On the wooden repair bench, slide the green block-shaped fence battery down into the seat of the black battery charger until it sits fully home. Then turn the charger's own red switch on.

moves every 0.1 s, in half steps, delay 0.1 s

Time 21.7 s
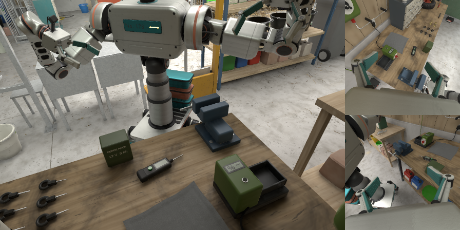C538 R408590460583551479480492402144e335625520 L556556401447566447432505573144e612586471

hold
L496502499
L490506500502500502495
L474514500503502505500
L457522502507504507493
L437532501510506512500
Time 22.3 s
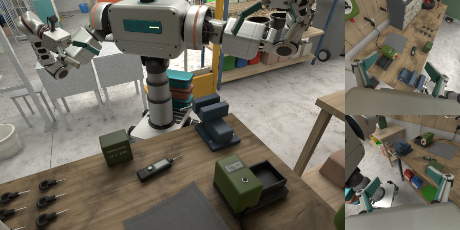C538 R408590460583551479480492402144e335625520 L553557402446566448432503574137e612587471

L419542500512506514500
L401552501515506519500
L387560501517508521495
L378564502519510523500
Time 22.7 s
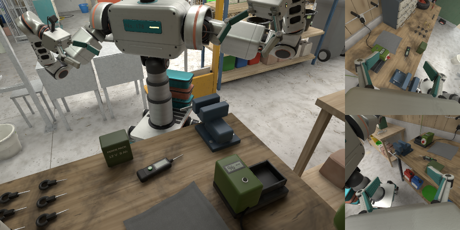C538 R408590460583551479480492402144e335624520 L539564402439565455435492575134e611590469

L374566503518510525500
L374564503518510525500
L374564503518510525496
L384560503517508523500
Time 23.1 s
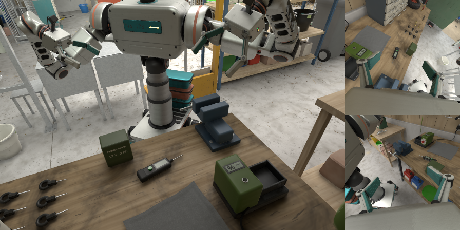C538 R408590460583551479480492402144e335624520 L518576402429561466441475577129e610592467

L399552501513506520500
L413544501511506518500e499474494
L417542500511506518497e491492482
L415544499513506518500e473532464
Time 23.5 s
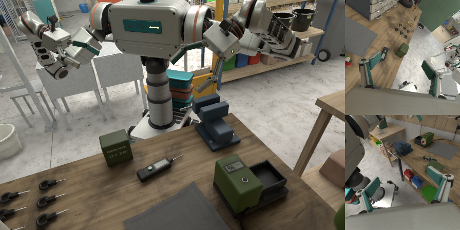C538 R408590460583551479480492402144e335624520 L501585402421556474448462576125e610588466

L407548498513506518496
L399552497512508514500
L395556498509510509497
L397558497504510501500
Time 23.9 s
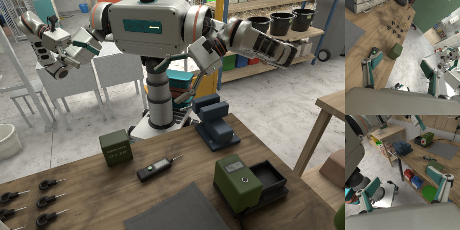C538 R409590460583551479480492402144e335624520 L485593402416550481455452575118e600601456

L404560494499510492497
L415558489492512483500
L423558486486512474496
L431556486481514467500
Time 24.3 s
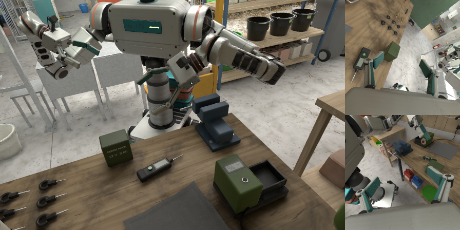C538 R408590460583551479480492402144e335624520 L469603401417554487458454578112e586607444

L436556482477512462497
L438556483478514460500
L440554481478512458500
L442552483478512460500
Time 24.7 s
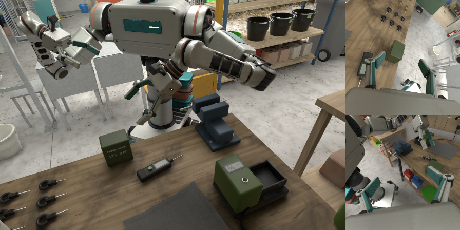C538 R408590460583551479480492402144e335624520 L458613398430569486457474586108e572604434

L448548484479512464500
L455542487482510469500
L463534488485508476500
L473524492491506482500
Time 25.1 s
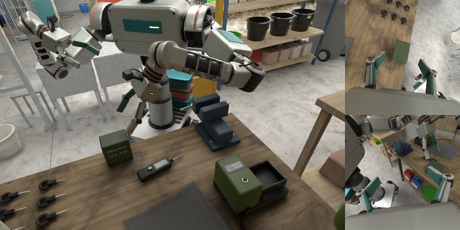C538 R408590460583551479480492402144e335624520 L449621396444581481460493591108e560600427

L482516495494504487500
L490508497
hold
L498500500498500500500
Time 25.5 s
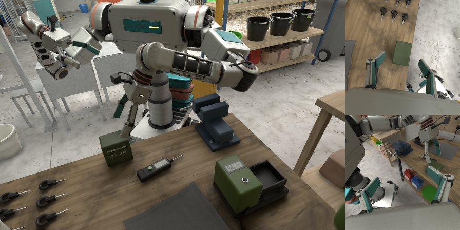C538 R408590460583551479480492402144e335624520 L445624395450584480461499592108e555598425

L500500500
hold
hold
L498510498
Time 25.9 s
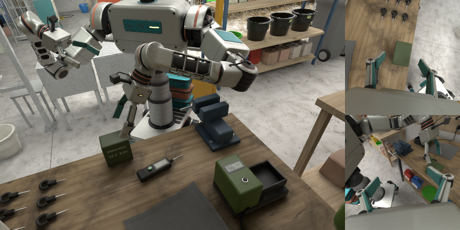C538 R408590460583551479480492402144e335624520 L445624395450584479461500592108e556598425

L494522497
L485544494
L477562490
L472576488
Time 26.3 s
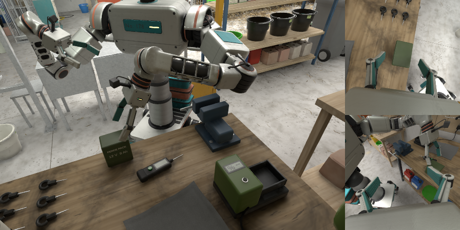C538 R408590460583551479480492402144e335624520 L443630394450584479461500592107e554601426

L470578487
L472572488
L475560490
L481544493
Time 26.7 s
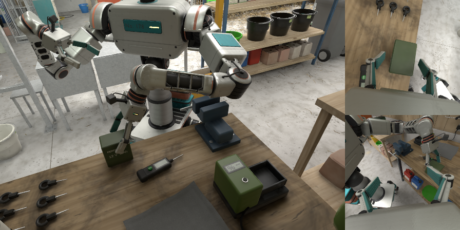C538 R408590460583551479480492402144e335624520 L438642392450584479462500592108e550607427

L487528494
hold
hold
hold
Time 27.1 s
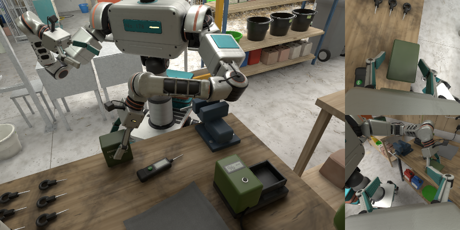C538 R408590460583551479480492402144e335624520 L437646391450584479461500592108e549609427

L500500500500500500460
L500500500500500500460
L500500500500500500460
L500500500500500500460
L500500500500500500460
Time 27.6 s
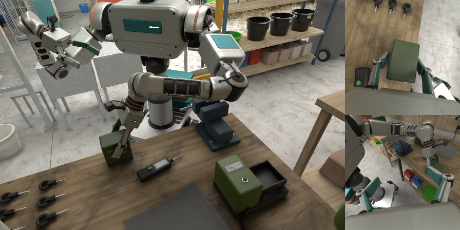C538 R408590460583551479480492402144e335624520 L437646391450584479462500592069e549609427

L500500498500500500490
L500500498500500500490
L500500498500500500490
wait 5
L500494500
L500484500
L500464500
L500442498
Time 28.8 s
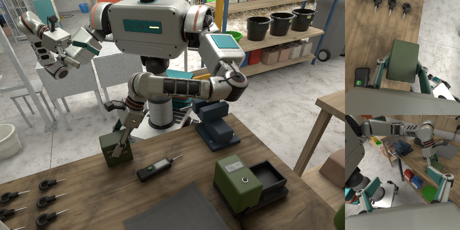C538 R408590460583551479480492402144e335625520 L437646391450584479461500592069e549609427

L502414498
L510398500e500456488
L527396492e511456492
L545404484e527458496
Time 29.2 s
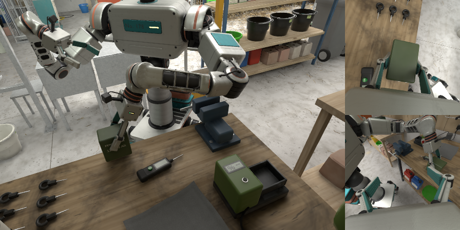C538 R408590460583551479480492402144e335624520 L438633390450584479461500592069e549602425

L569422474e548462503
L588436465e561464509
L606448455e574470517
L617456451e581474524
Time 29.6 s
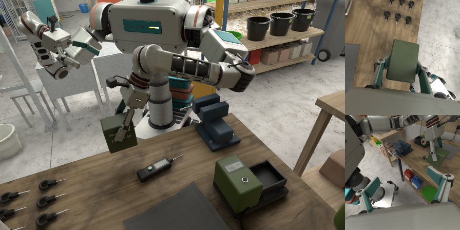C538 R408590460583551479480492402144e335625520 L449621386450584480462500592069e558596426

L623460450e583476529
L623460450e578474530
L623460450
L623458450
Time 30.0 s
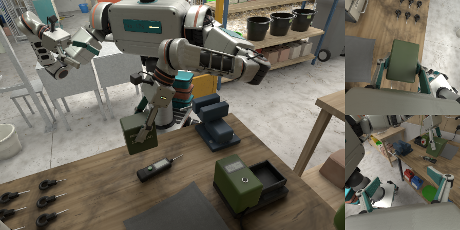C538 R408590460583551479480492402144e335625520 L470615377449584480462499592069e571592430

L623458450
L625460452
L624464454
L626468458
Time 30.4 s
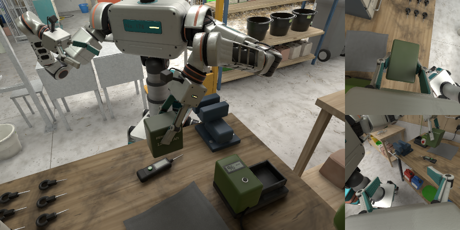C538 R408590460583551479480492402144e335625520 L490609368449584480462500592069e580588435

L629476465500500500500
L632480469
L635486476
L635490480498500500500
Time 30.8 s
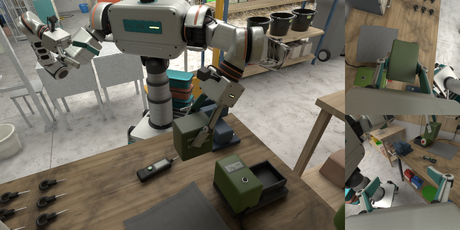C538 R408590460583551479480492402144e335625520 L512606361449584480462499593069e588584441

L634492484
L636492486
L636492486
L634494486
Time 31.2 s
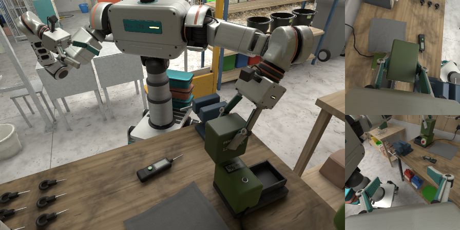C538 R408590460583551479480492402144e335625520 L536606358449584480463500593069e594582446

L621502486
L605510488
L580522492500502498500
L559534495
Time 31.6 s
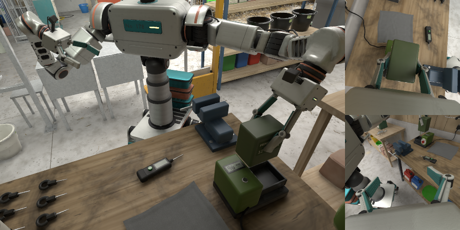C538 R409590460583551479480492402144e335625520 L556607355449583479463500593069e596581448

L535548499
L516556500
L504560503
L500558502
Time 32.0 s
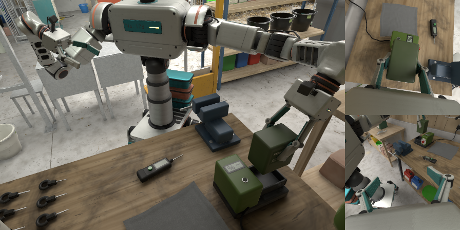C538 R409590460583551479480492402144e335625520 L562617354449584480463500593069e597584449

L499552504
L501542504
L501526504
L502514502
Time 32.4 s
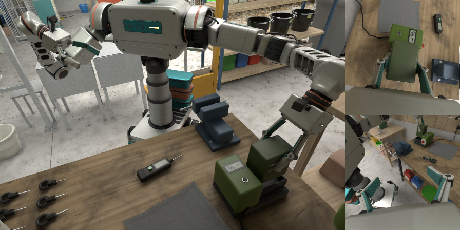C538 R409590460583551479480492402144e335625520 L562627354449584480463500593069e598586450

L500502502
hold
hold
hold
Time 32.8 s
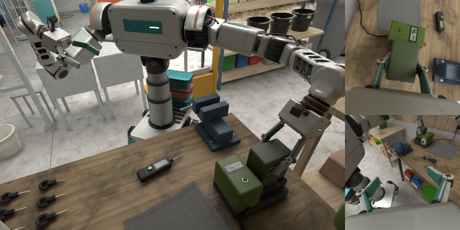C538 R409590460583551479480492402144e335625520 L562629354449584480463500593069e598587450

hold
hold
L499490504
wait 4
L501494504
L499496506500500502500
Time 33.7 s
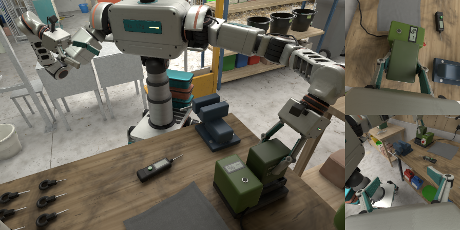C538 R409590460583551479480492402144e335625520 L562629354449584480463500593069e599587451

L497500506
L497502504
L497504504
L499506504
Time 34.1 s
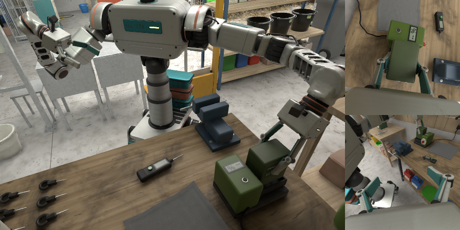C538 R409590460583551479480492402144e335625520 L561630355449584480463500593069e599587451

L501506504
L502506502
L500506502
L500506502
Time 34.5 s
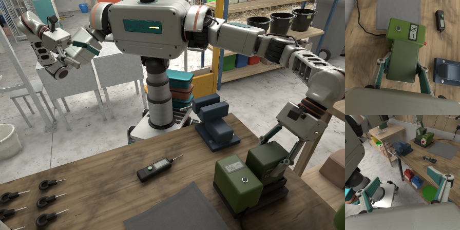C538 R409590460583551479480492402144e335625520 L561632355449584480463500593069e599588452

L500508502
L502506502
L502506502
L500506502
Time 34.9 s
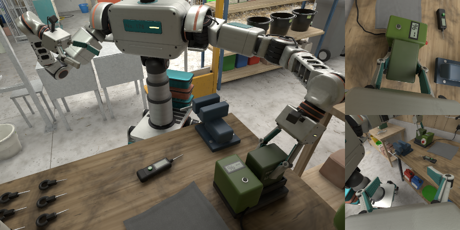C538 R409590460583551479480492402144e335625520 L561635355449584480463500593069e599588452

L500506502
L500506502
L502506502
L502506502
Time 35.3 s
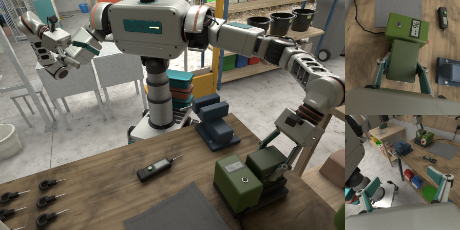C538 R409590460583551479480492402144e335625520 L561637355449584480463500593069e599589452

L502506502
L499504504
hold
L502494500
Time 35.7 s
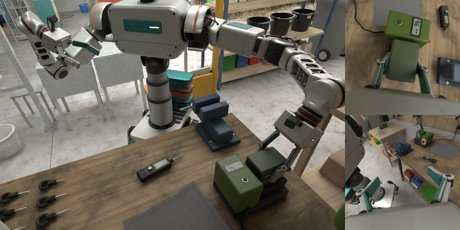C538 R408590460583551479480492402144e335625520 L561638355449584480463500593069e599589452

L502494502
hold
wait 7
L500492502500500500530
L500498500
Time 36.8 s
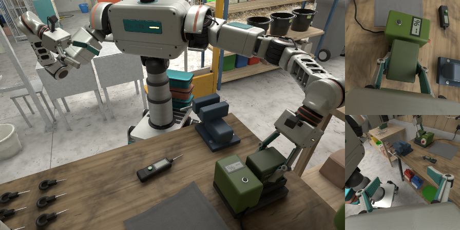C538 R408590460583551479480492402144e335625520 L561638355449584480463500593069e600589452

hold
hold
L500506500
L500500502
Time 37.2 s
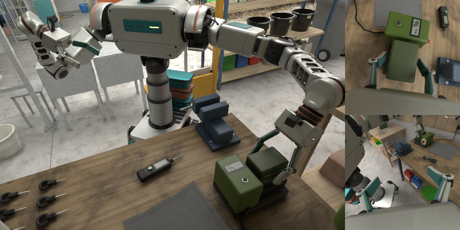C538 R408590460583551479480492402144e335625520 L561638355449584480463500593099e599589452

L502490502
L505474505
L512456504
L515440508500496500500
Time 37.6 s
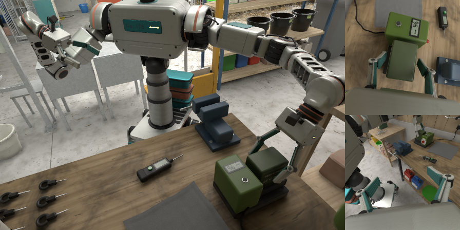C538 R408590460583551479480492402144e335625520 L562635355449584480463500593100e600588452

L516428513502492500500
L511430520504484503500
L506442525506478503500
L499460532508470503500
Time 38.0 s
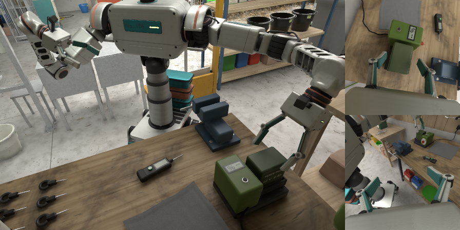C538 R408590460583551479480492402144e335625520 L564623358450584477456498590099e603585456

L493476535512462504500
L488486539512456504500
L486490540514454504500
L486492542514454504500
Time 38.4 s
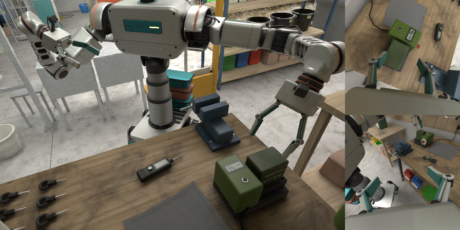C538 R408590460583551479480492402144e335625520 L563620364455585471436492576099e609581464

L486492540513454506494
L484494538513454506500
L482498536513454508487
L479502531514456512500
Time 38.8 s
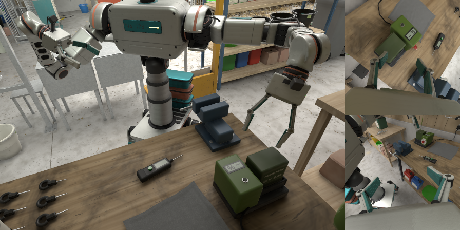C538 R408590460583551479480492402144e335625520 L560619371461586466418485555086e613578472

L476508527516458517493
L471516518515460520500
L466524511515464524493
L463530507516464529500
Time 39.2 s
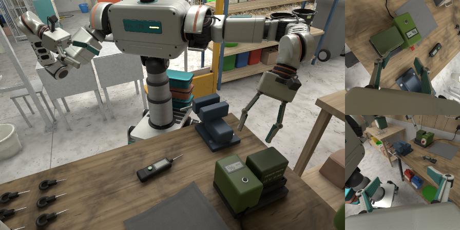C538 R408590460583551479480492402144e335625520 L555621375461584464410472532072e614576475

L463532505515466533494
L461532502515466533500
L461532502513466532493
L461532502514466530500
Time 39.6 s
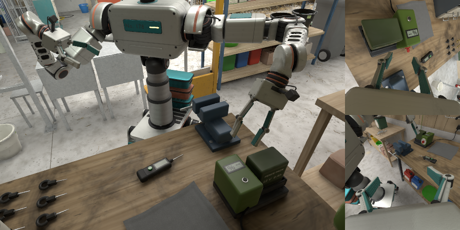C538 R408590460583551479480492402144e335625520 L549627375453580463412453510059e615576476

L464530501514464530493
L463530503513466532500
L463530503513466532494
L465528503512470528500
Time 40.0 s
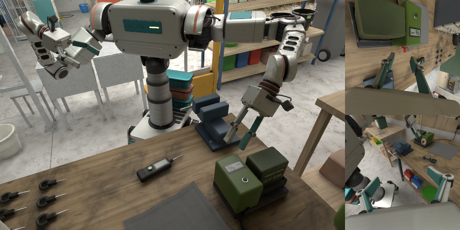C538 R408590460583551479480492402144e335625520 L542632376447574458423438489046e616576478

L469524501511474524493
L478518501508480517500
L486512500506486513500
L492508501
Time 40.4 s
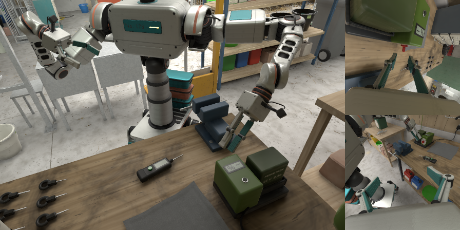C538 R408590460583551479480492402144e335625520 L538635376444570455433430475039e616576478

L496504501501496504500
hold
L500500500
hold
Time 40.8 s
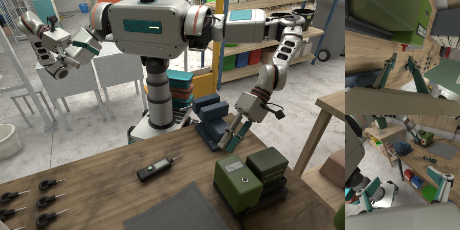C538 R408590460583551479480492402144e335625520 L538636376444569454435429474039e616576478

hold
hold
hold
L500502498
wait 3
L500502498
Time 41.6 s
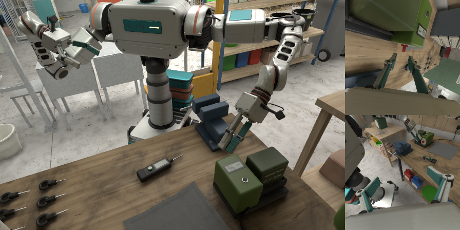C538 R408590460583551479480492402144e335625520 L538636376444569454435429474039e616576478

L497506493
L492512487
L485524476
L479532466500502498500
L475538464
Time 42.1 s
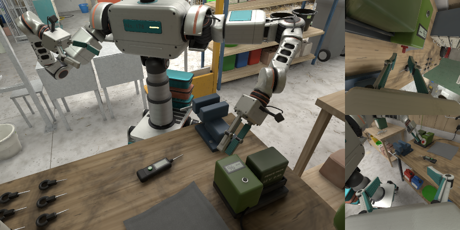C538 R408590460583551479480492402144e335625520 L536639373443569454435429474039e614579474

L473536468
L477528476
L484520485
hold
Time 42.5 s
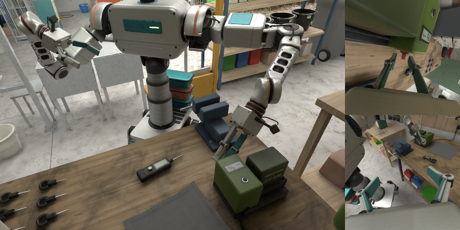C538 R408590460583551479480492402144e335625520 L532644368443569455434429474039e611583468

hold
hold
L500500500500500500461
hold
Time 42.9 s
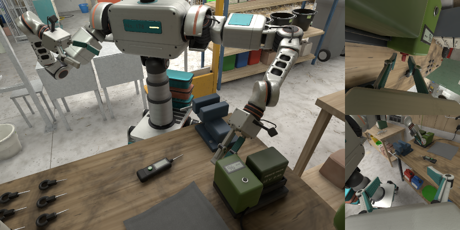C538 R408590460583551479480492402144e335625520 L531645367444569455434429474039e611583468

hold
hold
hold
hold
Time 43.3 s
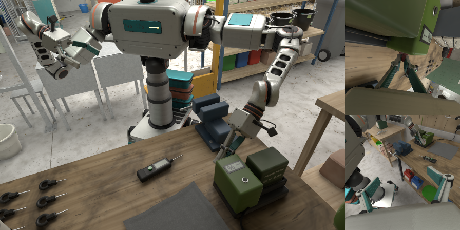C538 R408590460583551479480492402144e335625520 L531645367443569455434429474010e611583467

hold
L502502500503500494500
L502502500506500489500
L500502500509500479500
L500502500513500470500
L500502500516500462500
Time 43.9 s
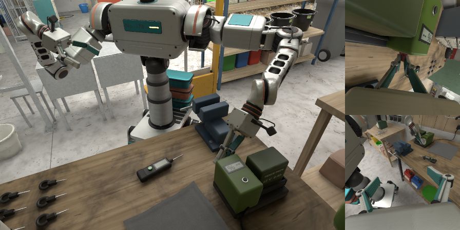C538 R408590460583551479480492402144e335625520 L531645367449575457429436472010e609585464

L500502500518500460500
L500502500518500458500e457508439
L500502500518500458500
L498502500518500458500
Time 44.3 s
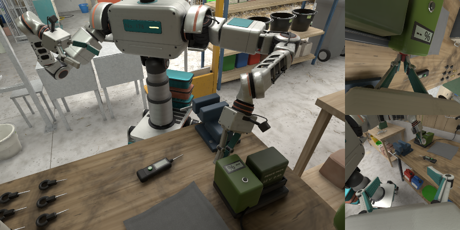C538 R408590460583551479480492402144e335625520 L531645367470589465416458467010e602587455

L498502498518500458500
L498502498518500458500
L498502498519500456500
L498502498519500456500
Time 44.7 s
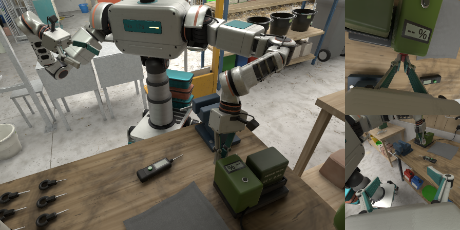C538 R408590460583551479480492402144e335625520 L531645367494597475408485464010e591586443

L498504498518500458500
L498504498518500458500
L498504498518500458500
L496504497518500458500
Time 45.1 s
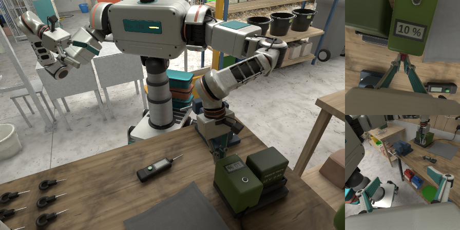C538 R408589460583551479480492402144e335625520 L530645367519597485408513463010e577582433

L496504497516500458500e408458454
L496504497516500458500e403448459
L496504497517500456500e393448462
L498504498519500456500e388458467
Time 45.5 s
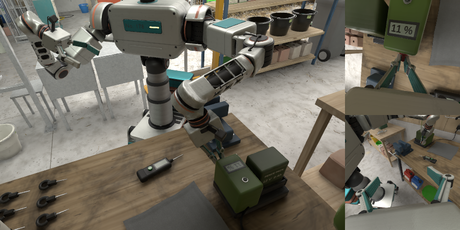C538 R408589460583551479480492402144e335625520 L530645367543590495415539466010e561574426

L498504498519500456500
L498504498516500458500
L498504498516500462500
L498504498511502469500
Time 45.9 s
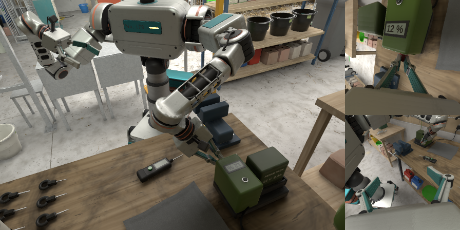C538 R408590460583551479480492402144e335625519 L530645367565576504428564471010e541571421

L500504498507502479500
L500502498
hold
hold
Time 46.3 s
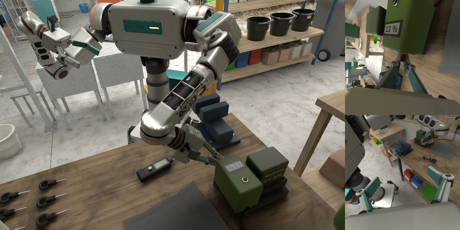C538 R408589460583551479480492402144e335625519 L530645367573568507436572474010e534572421

hold
L500502498501502496528
hold
hold
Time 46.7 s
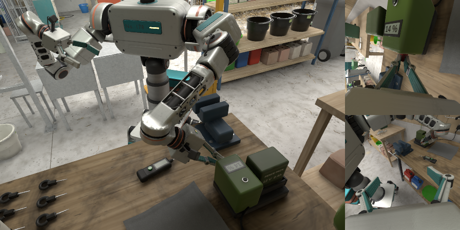C538 R408590460583551479480492402144e335625519 L530645367574567507436573475018e534572421

L498500500500500500500
hold
hold
L498498500
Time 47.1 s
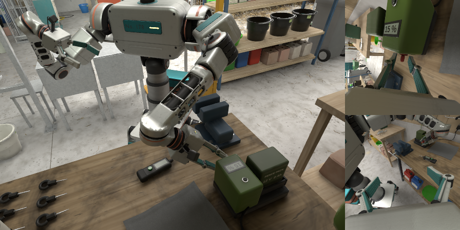C538 R408590460583551479480492402144e335625519 L530645366574567507436573475039e534572421

L491494503
L481484505500500500519
L468474509
L459458516500500500540
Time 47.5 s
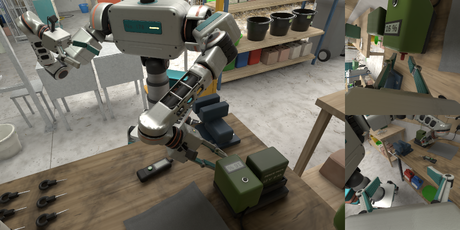C538 R408590460583551479480492402144e335625519 L527643367574567507436573475057e532571421

L452442525500500500529
L448424535500500500534
L449414545
L454412550
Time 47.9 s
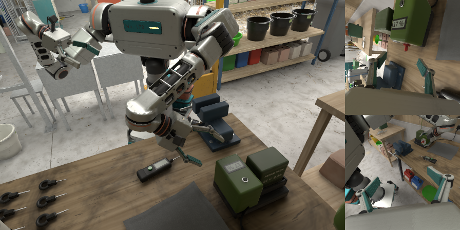C538 R408590460583551479480492402144e335625519 L518632372574567507436573475108e529561422

L463418547
L472434538e483438518
L480454527
L487474516
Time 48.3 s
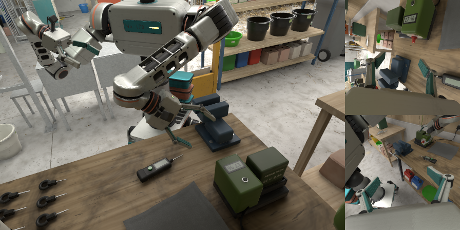C538 R408589460583551479480492402144e335624520 L513619379574567507436573475108e527550426

L495488509
hold
hold
hold
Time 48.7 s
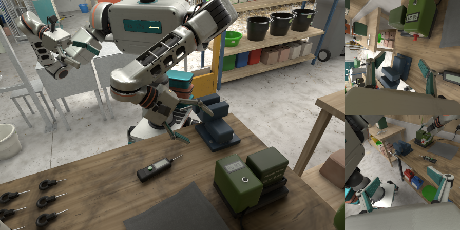C538 R408590460583551479480492402144e335625520 L512618381574567507436573475108e527549426

hold
hold
hold
hold
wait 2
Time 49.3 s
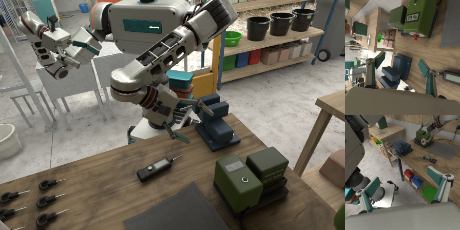C538 R408590460583551479480492402144e335624520 L512618381574567507436573475108e527549426

hold
hold
hold
hold
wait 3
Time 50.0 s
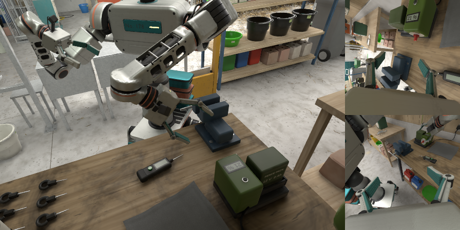C538 R408590460583551479480492402144e335624520 L512618381574567507436573475108e527549426

done
